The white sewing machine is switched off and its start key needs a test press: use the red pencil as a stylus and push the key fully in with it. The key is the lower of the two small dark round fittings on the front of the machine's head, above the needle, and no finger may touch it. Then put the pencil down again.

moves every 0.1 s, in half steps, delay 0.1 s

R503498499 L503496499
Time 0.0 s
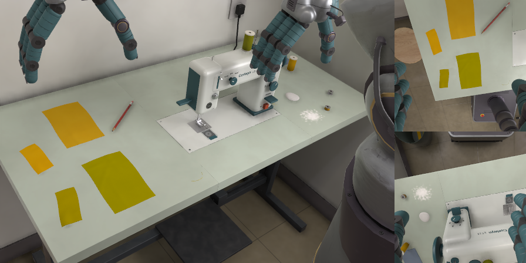C538 R588637517500600500411500455201t500381732i537616735m500616735r463616735e647467470 L448619463501600500589499545202t500620732i537383734m500383734r463383734e503467391

Li500497499r500497499
Li500483493r500483493
R503496499 Li500472487r500472487
Li500463478r500463478
Li500474482r500474482
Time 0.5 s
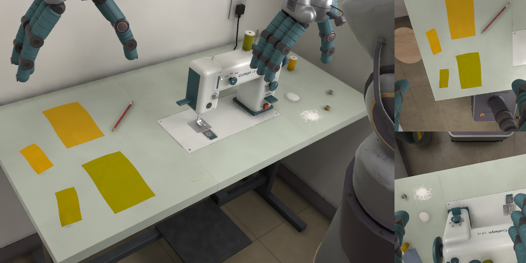C538 R588637517500600500411500455201t500381732i537616735m500616735r463616735e647467470 L447619463501600500589499545202t500620732i537355721m500383734r463355721e503467391

L503496497i500481485r500481485
hold
hold
L502498501t500499500m500501500
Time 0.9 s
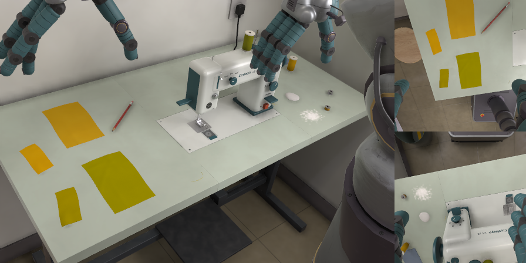C538 R588637517500600500411500455201t500381732i537616735m500616735r463616735e647467470 L448619463501600500589499545202t500620732i537337707m500383734r463337707e503467391

R503496499 L505508509500504500500t500494500m500506500
R504496500 L509522519499508502500t500488500m500512500
R506496502 L513536531498512504500t500489500m500512500
R509494504 L514544538498514504500t500491500m500511500
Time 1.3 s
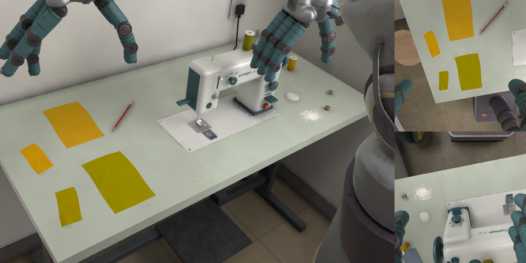C538 R588637517500600500411500455201t500381732i537616735m500616735r463616735e648467470 L449624467500600500592500540185t500609732i537336707m500395735r463336707e503470395

R510492506 L515546543500516504500t500493500m500511500
R512492507 L517548542500516504500t500494500m500511500
R514490508 L517548542500516504500t500494499m500511499
R517490507 L517548542500516504500t500493499m500511500
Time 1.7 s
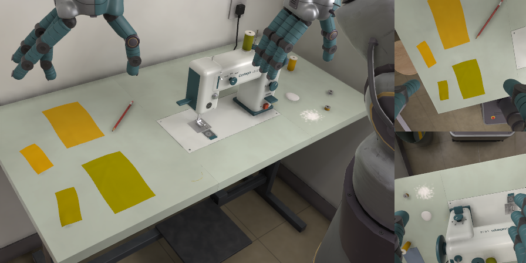C538 R590636519500600500411500455201t500381732i537616735m500616735r463616735e650467470 L451635476498600498596502529164t500601733i537336707m500409735r463336707e502478405

R518490510 L515546541502516505500t500492499m500512500
R518490510 L515546541503514503500t500491500m500513500
R517490511 L515548541501516503500t500491500m500512500
R517490511 L513548540502516505500t500491500m500512500
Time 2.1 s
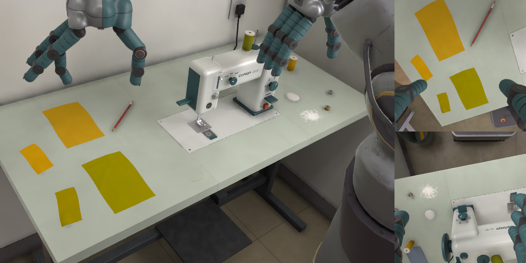C538 R593634521500600500411500455201t500381732i537616735m500616735r463616735e652466470 L454646485497600498598504518139t500591732i537336707m500424734r463336707e502487413

R519490512 L515548541502516505500t500491500m500512500
R521488513 L515546541502516505500t500490500m500512500
R519488512 L514546543502516505500t500490500m500512500
R519488512 L514546543503516503500t500489500m500512500
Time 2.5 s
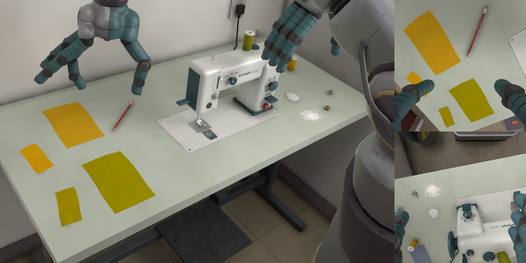C538 R597633524500600500411500455201t500381732i537616735m500616735r463616735e655466470 L457657495494600499600506506114t500581732i537336707m500439734r463336707e503496422

R518488510 L516548544503514503500t500489500m500512500
R518488510 L515548541502514505500t500490500m500512494
R516490509 L516546544502516505500t500490500m500512487
R516490509 L516544544502516505500t500488500m500511481
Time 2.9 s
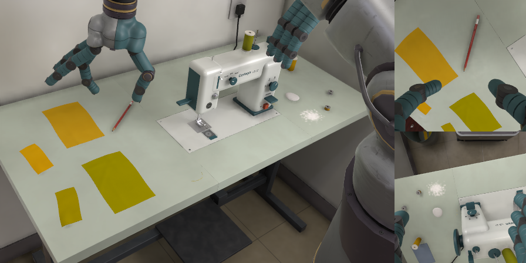C538 R600631527500600500411500455201t500381732i537616735m500616735r463616735e658465470 L460668504492600499600508494085t500569732i537336707m500455728r463336707e504507430

R512492507 L514544543503516503500t500488500m500511483
R512492507 L515544543505516504500t500488500m500510490
R511492505 L514542545505516504500t500488496m500510496
R509492504 L516540546503516503500t500488489m500509498e505562524
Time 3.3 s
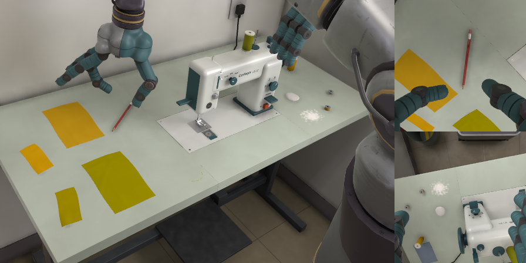C538 R603630528500600500411500455201t500381732i537616735m500616735r463616735e660465470 L463678514490600501598510482058t500555731i537336707m500469711r463336707e507518436

R506494502 L514532538503512503500t500489484m500506499
L510524528503508503500t500488480m500506499
R501496498 L506510516t500489486
L501500503504502502500t500491492m500503500
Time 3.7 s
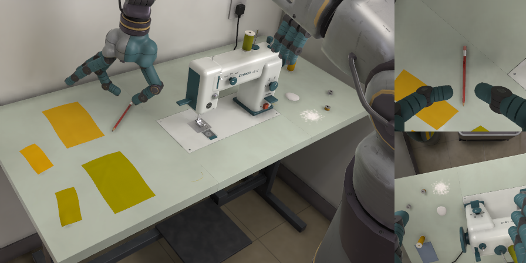C538 R603629529500600500411500455201t500381732i537616735m500616735r463616735e660465470 L465685521489599502596511476033t500538710i537336707m500477710r463336707e508526439

Lt500494498
Lt500495500
Lt500496501
Lt500494501
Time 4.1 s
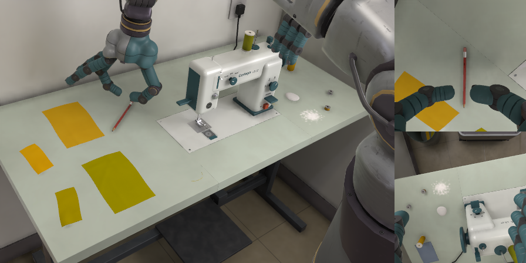C538 R603629529500600500411500455201t500381732i537616735m500616735r463616735e660465470 L465684521488599503596512475025t500531708i537336707m500478710r463336707e508525439

R501494498 L501494498t500494500
L502492496t500499500
Lt500499499i500502502m500504499r500502502
Lt500499500i500499500m500501500r500499500
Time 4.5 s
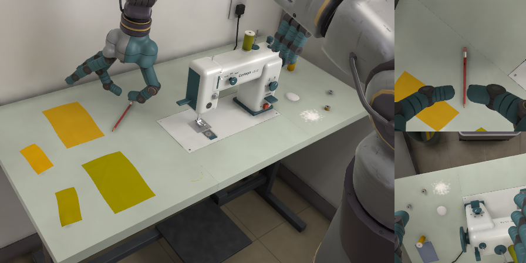C538 R604629529500600500411500455201t500381732i537616735m500616735r463616735e660465469 L465684521488599503596512476020t500527708i537336707m500479710r463336707e508524439

Li500500501m500502499r500500501
Lt500498501i500500499m500498501r500500499
L501504498t500498500
L501520503i500499499r500499499
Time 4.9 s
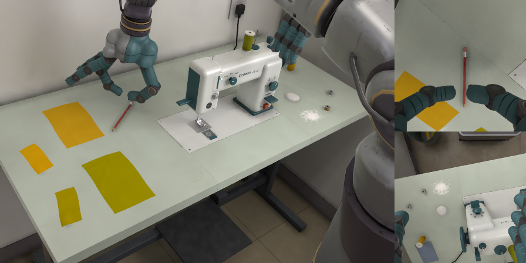C538 R603629529500600500411500455201t500381732i537616735m500616735r463616735e660465469 L465684521488599503596512476018t500525708i537337707m500479710r463337707e508525439

L500538504
L500552504
L501550503
L502536501
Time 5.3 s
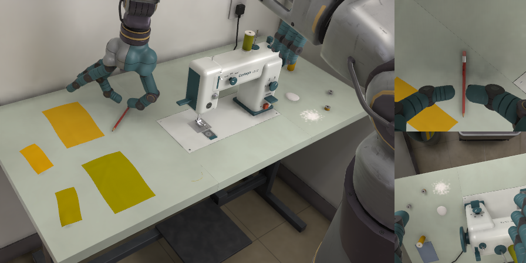C538 R603629529500600500411500455201t500381732i537616735m500616735r463616735e660465469 L465695522489599502596511476018t500525708i537336707m500478711r463336707e508535441

L502520501
L501514498
L501510498
hold
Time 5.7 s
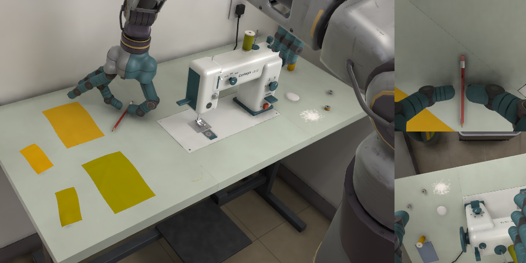C538 R604629529500600500411500455201t500381732i537616735m500616735r463616735e660465469 L465699522489599503596512476018t500525708i537336707m500478711r463336707e508538442

hold
hold
hold
L501500498
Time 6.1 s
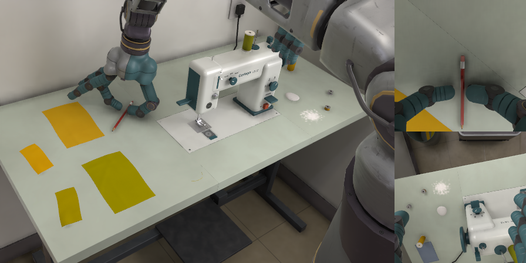C538 R604629529500600500411500455201t500381732i537616735m500616735r463616735e660465469 L465699522488599503596512476018t500525708i537336707m500478711r463336707e508538442

L501502498
L501504498
hold
L499500497
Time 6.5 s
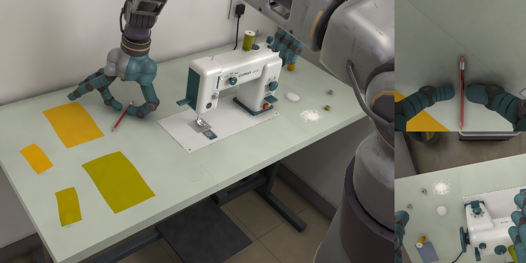C538 R604629529500600500411500455201t500381732i537616735m500616735r463616735e660465469 L465700522489599503596512476018t500524707i537336707m500478711r463336707e508539442

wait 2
L499502497t500501501
L499506497
hold
R499496497 L499508497t500501502
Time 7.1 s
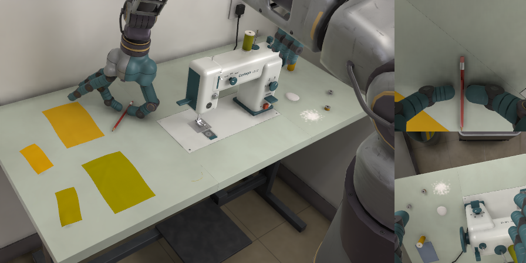C538 R604629529500600500411500455201t500381732i537616735m500616735r463616735e660465469 L465700522489599503596512476017t500524707i537336707m500478711r463336707e508540442

hold
Lt500502503
hold
Lt500502504
hold
L499504497
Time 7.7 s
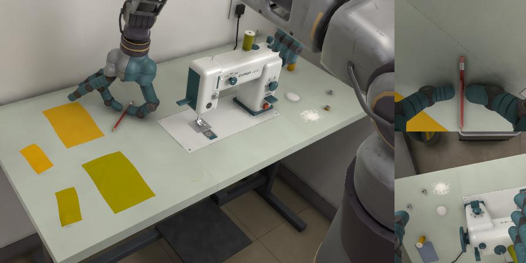C538 R604629529500600500411500455201t500381732i537616735m500616735r463616735e660465469 L465700522489599503596511475017t500524707i537336707m500478711r463336707e508540442

L500502496t500503504
hold
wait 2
Lt500496501m500505500
Lt500496500
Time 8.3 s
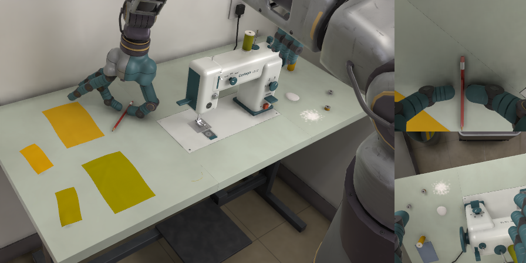C538 R603629529500600500411500455201t500381732i537616735m500616735r463616735e660465469 L465700522489599503596511476017t500524708i537336707m500478711r463336707e508539442

Lt500496500m500505500
L499504497t500497500m500505500
Lt500497501m500505500
Lm500505500
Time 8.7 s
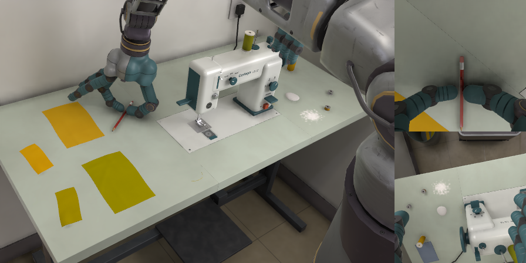C538 R603629529500600500411500455201t500381732i537616735m500616735r463616735e660465469 L465700522489599503596512476006t500519707i537336707m500485711r463336707e508540442

Lt500497501m500505500
Lt500497501m500504500
Lt500497501
Lt500501500m500502498
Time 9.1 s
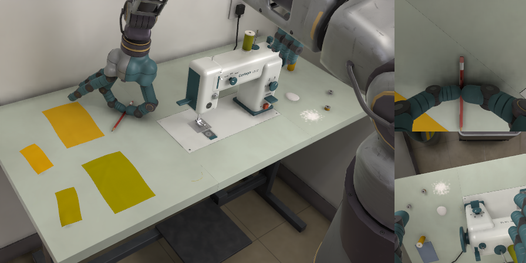C538 R603629529500600500411500455201t500381732i537616735m500616735r463616735e660465469 L465700522489599503596512476000t500516707i537336707m500489711r463336707e508539442

Lt500500499i500507506m500504497r500507506
Li500510508m500505497r500510508
Lt500499500i500510508r500510508
L499496497i500510508m500503499r500510508
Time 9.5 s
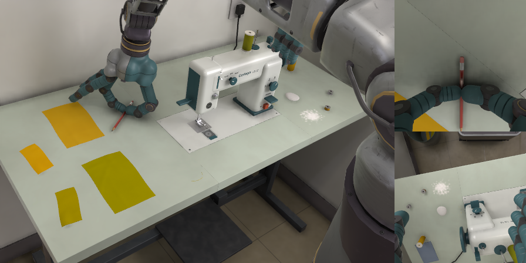C538 R603629529500600500411500455201t500381732i537616735m500616735r463616735e660465469 L465701522489599503596512476000t500517706i537344713m500491710r463344713e508540442

L499490497i500510507r500510507
L500480496i500511507r500511507
L501468498t500498499i500511507m500503499r500511507
L501456498i500511506r500511506
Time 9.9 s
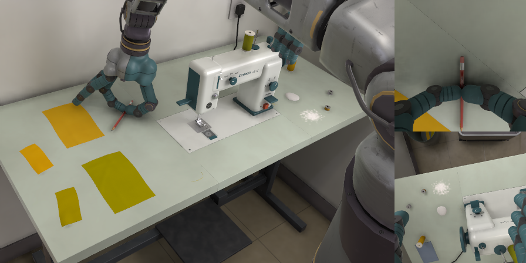C538 R603629529500600500411500455201t500381732i537616735m500616735r463616735e660465469 L465698522488599503596512476000t500517707i537356722m500491710r463356722e508536442

L501448498i500511506r500511506
L501454498
L501476498
hold
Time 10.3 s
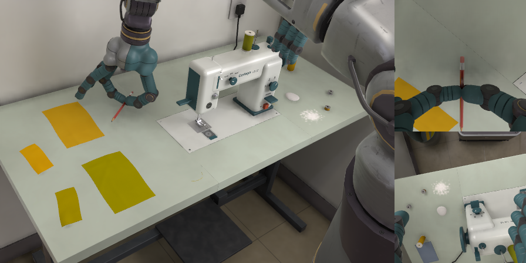C538 R603629529500600500411500455201t500381732i537616735m500616735r463616735e660465469 L465689522488599504596513476000t500517707i537368728m500491710r463368728e508529441

hold
hold
L507494479500508500500t500494497i500496498m500509495r500496498
L512492457500516500500t500489494m500516490
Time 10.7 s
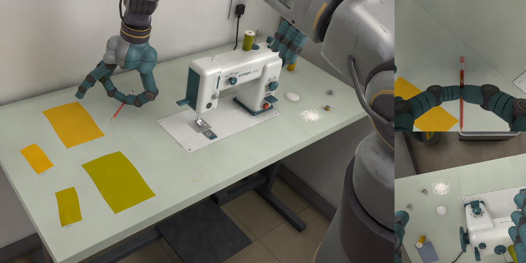C538 R603629529500600500411500455201t500381732i537616735m500616735r463616735e660465469 L465690522488599503596512475000t500517707i537368728m500491710r463368728e508529440

L519490430500526500500t500485491i500500501m500522486r500500501
L525488411500532500500i500505503r500505503e472440462
L526488396498538499500t500485491i500508504m500523485r500508504e467438454
L528488392497540497500
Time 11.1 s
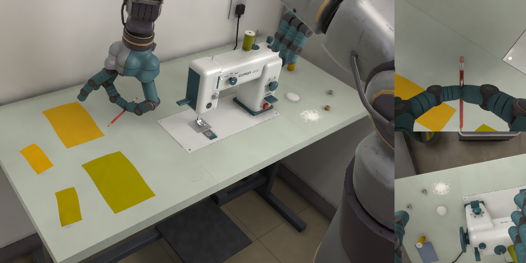C538 R603629529500600499411500455201t500381732i537616735m500616735r463616735e660465469 L469689507488599507589514456000t500516707i537368729m500491710r463369729e504514433

L528488392497542497500i500505502r500505502
L528488392494540498500
L529488391494540498500
L528490392494540498500
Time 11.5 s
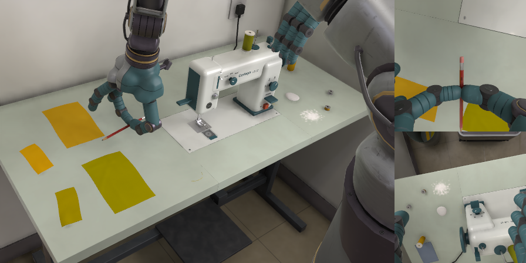C538 R603629529500600499411500455201t500381732i537616735m500616735r463616735e660465470 L475686485490599511570514430000t500515707i537374732m500491711r463374732e501500423

L527490390494542498500
L531490394494544498500
L541488398494548498500
L555488406494554498500
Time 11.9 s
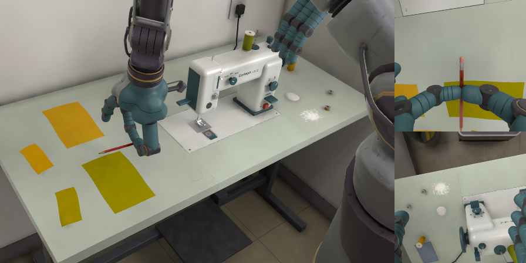C538 R603629529500600499411500455201t500381732i537616735m500616735r463616735e660465470 L482684462494599513544514411000t500515707i537374732m500491711r463375732e501491416

L573486424496560498500
L588484446496564500500
L601484477494566500500
L606486505493562501500
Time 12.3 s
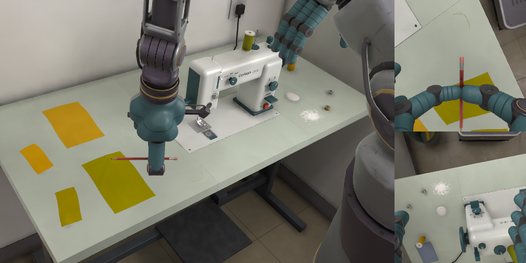C538 R603629529500600500411500455201t500381732i537616735m500616735r463616735e660465470 L498681448500599515500515401000t500515707i537375732m500491711r463375732e510484419

R501498498 L603490528493556501500
L601492543496550500500
R501496498 L595492553498544499500e473512491
L593490558499542497500e453522482
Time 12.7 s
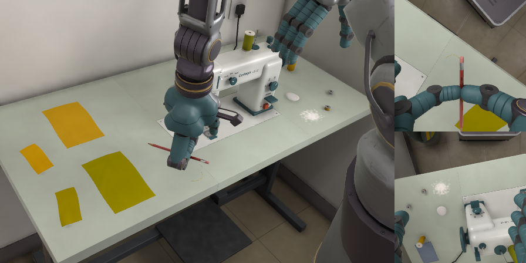C538 R603629529500600500411500455201t500381732i537616735m500616735r463616735e660465470 L519678455504599511460512409000t500515707i537375732m500491711r463375732e518482423

L587488561501542498500e450528485
L593490558499542497500e454536496
L588490559502540496500e469536507
L583490556502536496500e479536513
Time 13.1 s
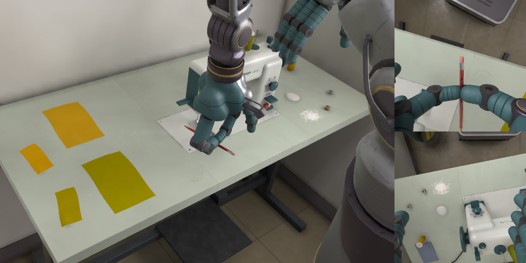C538 R603629529500600500411500455201t500381732i537616735m500616735r463616735e660465469 L538676468507599508434510426000t500515707i537375732m500491711r463375732e512487423

R502498496 L563490542503528497500e485530511
L543492527503518497500e488524508
L521496511503508497500e490516504
Le491510501
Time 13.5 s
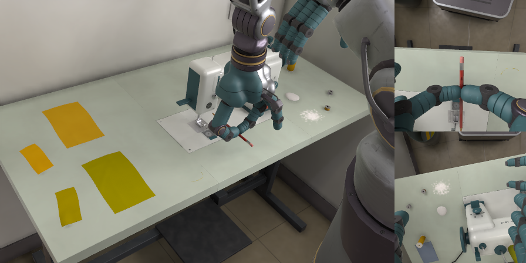C538 R604629529500600500411500455201t500381732i537616735m500616735r463616735e660465469 L550675476508599506421510439000t500515707i537375732m500491711r463375732e512491426

R499496497
L499498497502500496500
hold
hold
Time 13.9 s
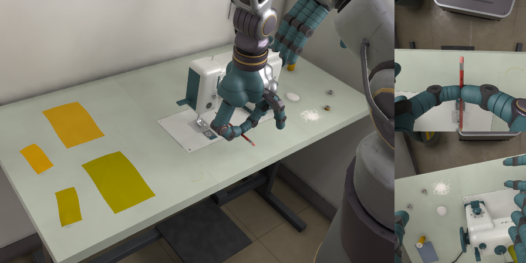C538 R604629529500600500411500455201t500381732i537616735m500616735r463616735e660465469 L551675476510599507421512440000t500515707i537375732m500491711r463375732e510491425

hold
hold
hold
L499498497
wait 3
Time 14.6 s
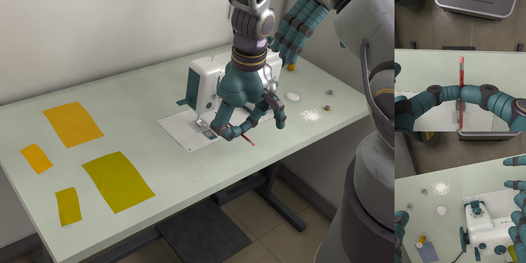C538 R603629529500600500411500455201t500381732i537616735m500616735r463616735e660465469 L551675476510599507421512440000t500515707i537375732m500491711r463375732e510492425

L494498508
L488498519
L484500528
L483500530
L485498524
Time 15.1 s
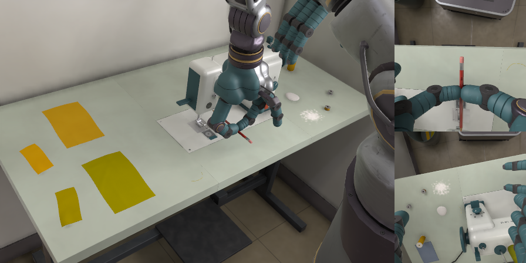C538 R603629529500600500411500455201t500381732i537616735m500616735r463616735e660465469 L548675481510599507421512440000t500515707i537375732m500491711r463375732e507495425

L490496513502500501500
L494496508
L493498506
L493498506
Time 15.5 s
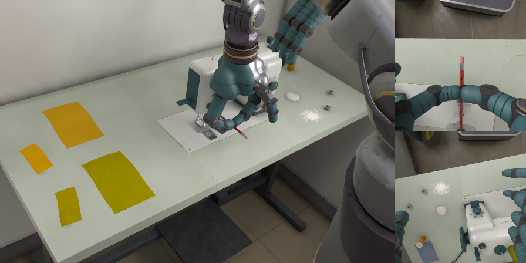C538 R604629529500600500411500455201t500381732i537616735m500616735r463616735e660465469 L546675484510599507421512440000t500515707i537375732m500491711r463375732e505497424

L493498506
hold
hold
L504496491
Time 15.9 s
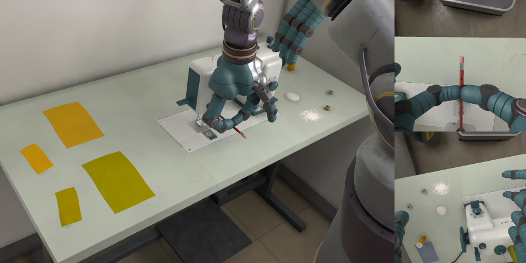C538 R604629529500600500411500455201t500381732i537616735m500616735r463616735e660465469 L546675485510599507421512440000t500515707i537375732m500491711r463375732e505497424

L510496472t500485490i500501501m500523486r500501501
L500498444500496500500
L481500422500492500500
L448504422501488498500
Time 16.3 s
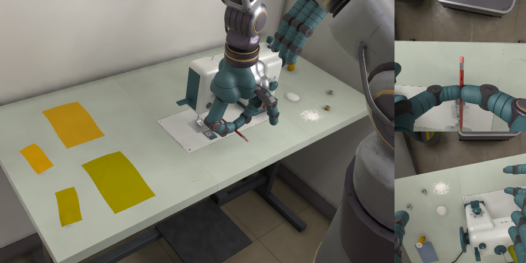C538 R603629529500600499411500455201t500381732i537616735m500616735r463616735e660465470 L546676477509599508422512438000t500515708i537375732m500491711r463375732e508491423

L422506433501488498500
L404508444498488499500
L402510450498486499500
L401510456498486499500
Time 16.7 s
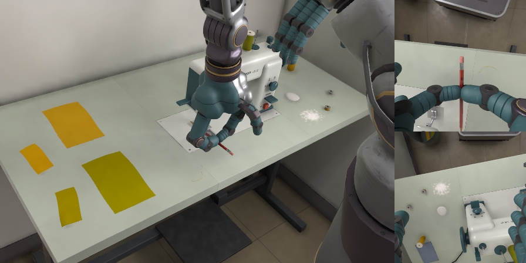C538 R604629529500600500411500455201t500381732i537616735m500616735r463616735e660465469 L529677464510599510428514432000t500515708i537376733m500491711r463376733e499489413

R501496498 L402508459500486500500
L401506461500486500500
L401508463499484502500
L399510473499476502500
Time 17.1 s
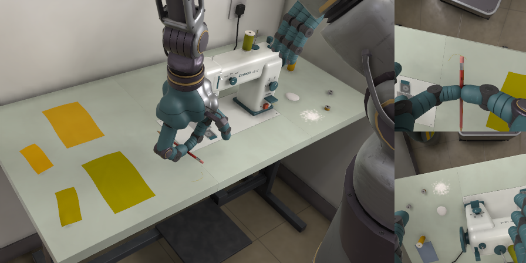C538 R604629529500600500411500455201t500381732i537616735m500616735r463616735e660465469 L508680456510599510436514425000t500515708i537376733m500491711r463376733e486493400

L398510490502466501500
L402510515502452501500
L410510538502440501500
L429510566502432501500e510524543
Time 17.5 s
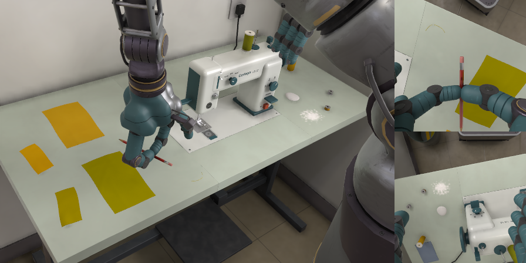C538 R603629529500600500411500455201t500381732i537616735m500616735r463616735e660465469 L486683456507599513461515409000t500515708i537376733m500491711r463376733e479498394

L446508582503428503500e533520572
L464504596502428505500
L475502602502428505500
L481502607502428505500
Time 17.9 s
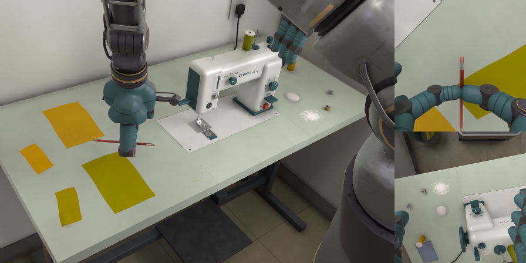C538 R603629529500600500411500455201t500381732i537616735m500616735r463616735e660465469 L475685473500599515513515402000t500515708i537376733m500491711r463376733e485503408

L481504607503428508500
R501498498 L483504608503428508500
L483504608503428508500
L481508607504430506500
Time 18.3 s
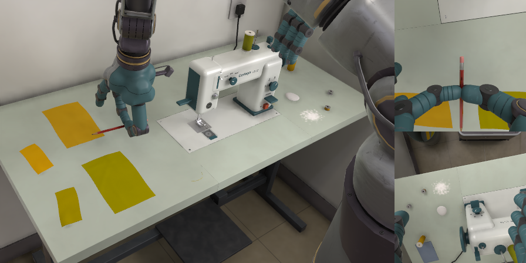C538 R603629529500600500411500455201t500381732i537616735m500616735r463616735e660465469 L470688495492599511562514423000t500515708i537376733m500491711r463376733e500510427

L483514608504432506500
L484524600503436508500
L489534589505444509500e557600565
L492538560505464509500
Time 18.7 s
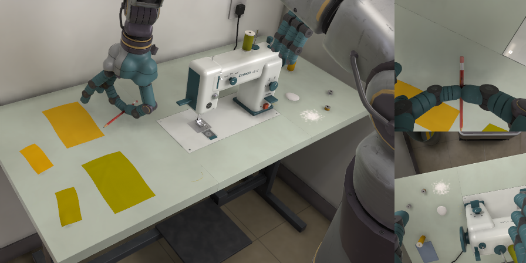C538 R603629529500600500411500455201t500381732i537616735m500616735r463616735e660465469 L466693516487599504592514463000t500515708i537376733m500491711r463376733e511529442

L498534532506482507500
L501526513
L501516503
L500506500
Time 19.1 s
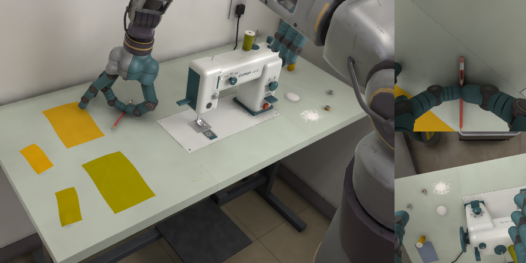C538 R603629529500600500411500455201t500381732i537616735m500616735r463616735e660465469 L465700522484599503596516476000t500515707i537376733m500491711r463376733e514537445

R501496498
hold
L502502501
Lt500489492m500517490
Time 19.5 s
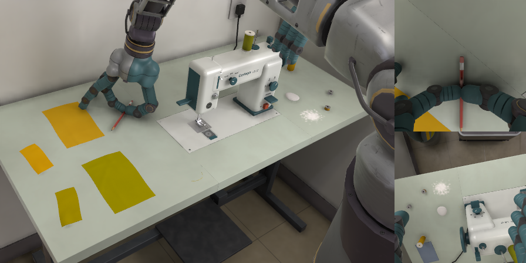C538 R604629529500600500411500455201t500381732i537616735m500616735r463616735e660465469 L465700522484599504595517476000t500515707i537376733m500491711r463376733e514537445

Lt500496498m500506497
L501500498t500501500m500500501
L501498498t500502500m500499500
Lt500502500m500498500
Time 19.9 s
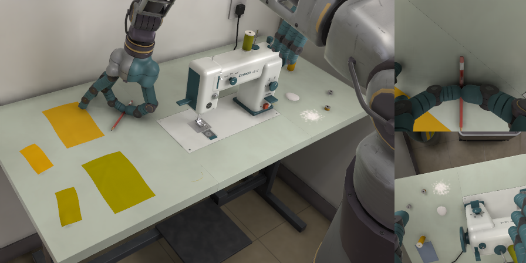C538 R604629529500600500411500455201t500381732i537616735m500616735r463616735e660465469 L464700522484599505595517476000t500516707i537376733m500490711r463376733e513537445

L503496497t500503500m500497500
L503492497t500506501i500493496m500492500r500493496
L503484499t500514502i500478488m500487499r500478488
L501474498t500517500i500478487m500484499r500478487
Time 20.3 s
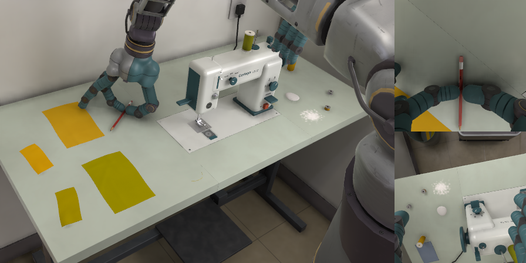C538 R604629529500600500411500455201t500381732i537616735m500616735r463616735e660465469 L465699522483598505595517475011t500522708i537367728m500483711r463367728e514535445

L501460498t500518502i500479486m500483500r500479486
L501450498t500515507i500481486m500483506r500481486
L500436500t500516520i500485489m500485515r500485489
L501430498t500513521i500490492m500487519r500490492
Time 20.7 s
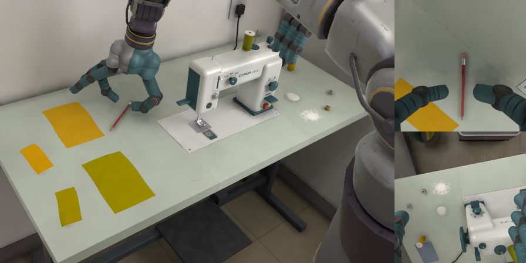C538 R604629529500600500411500455201t500381732i537616735m500616735r463616735e660465469 L465690522483598505595518475054t500543717i537341711m500461718r463341711e515527444

L501432498t500507514m500493514
L501440498t500503505i500498498m500496507r500498498
L501454498t500504503
L501468498t500499498m500499501
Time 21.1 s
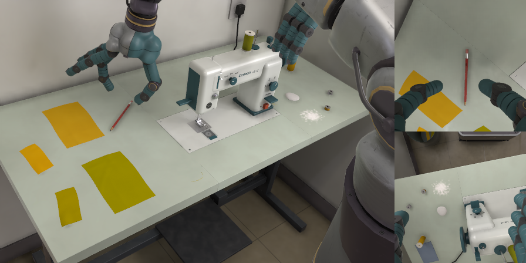C538 R604629529500600500411500455201t500381732i537616735m500616735r463616735e660465469 L465678522483598505595518475073t500553733i537336707m500452732r463337707e515517441

L501484498498498499500
Lt500497498
hold
hold
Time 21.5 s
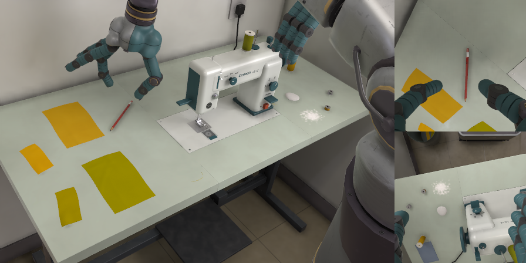C538 R604629529500600500411500455201t500381732i537616735m500616735r463616735e660465469 L465676522483598504596517476070t500551730i537336707m500452732r463336707e515517441

hold
hold
hold
L501494498
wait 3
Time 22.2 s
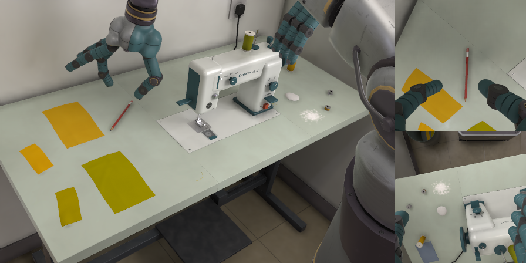C538 R604629529500600500411500455201t500381732i537616735m500616735r463616735e660465469 L465676522483598504596517476070t500551730i537336707m500452732r463336707e515516441

hold
hold
hold
hold
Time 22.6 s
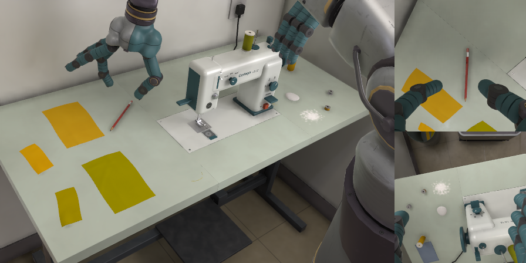C538 R604629529500600500411500455201t500381732i537616735m500616735r463616735e660465469 L465676522483598504596517476070t500551730i537336707m500452732r463336707e515517441

hold
hold
hold
hold
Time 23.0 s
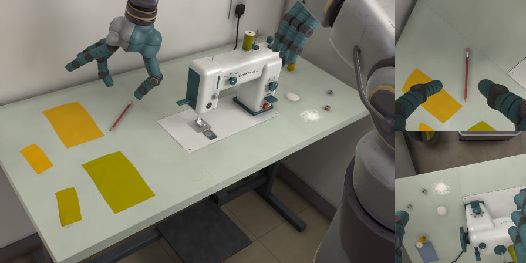C538 R604629529500600500411500455201t500381732i537616735m500616735r463616735e660465469 L465676522483598504596517476070t500551730i537336707m500452732r463336707e515517441

done
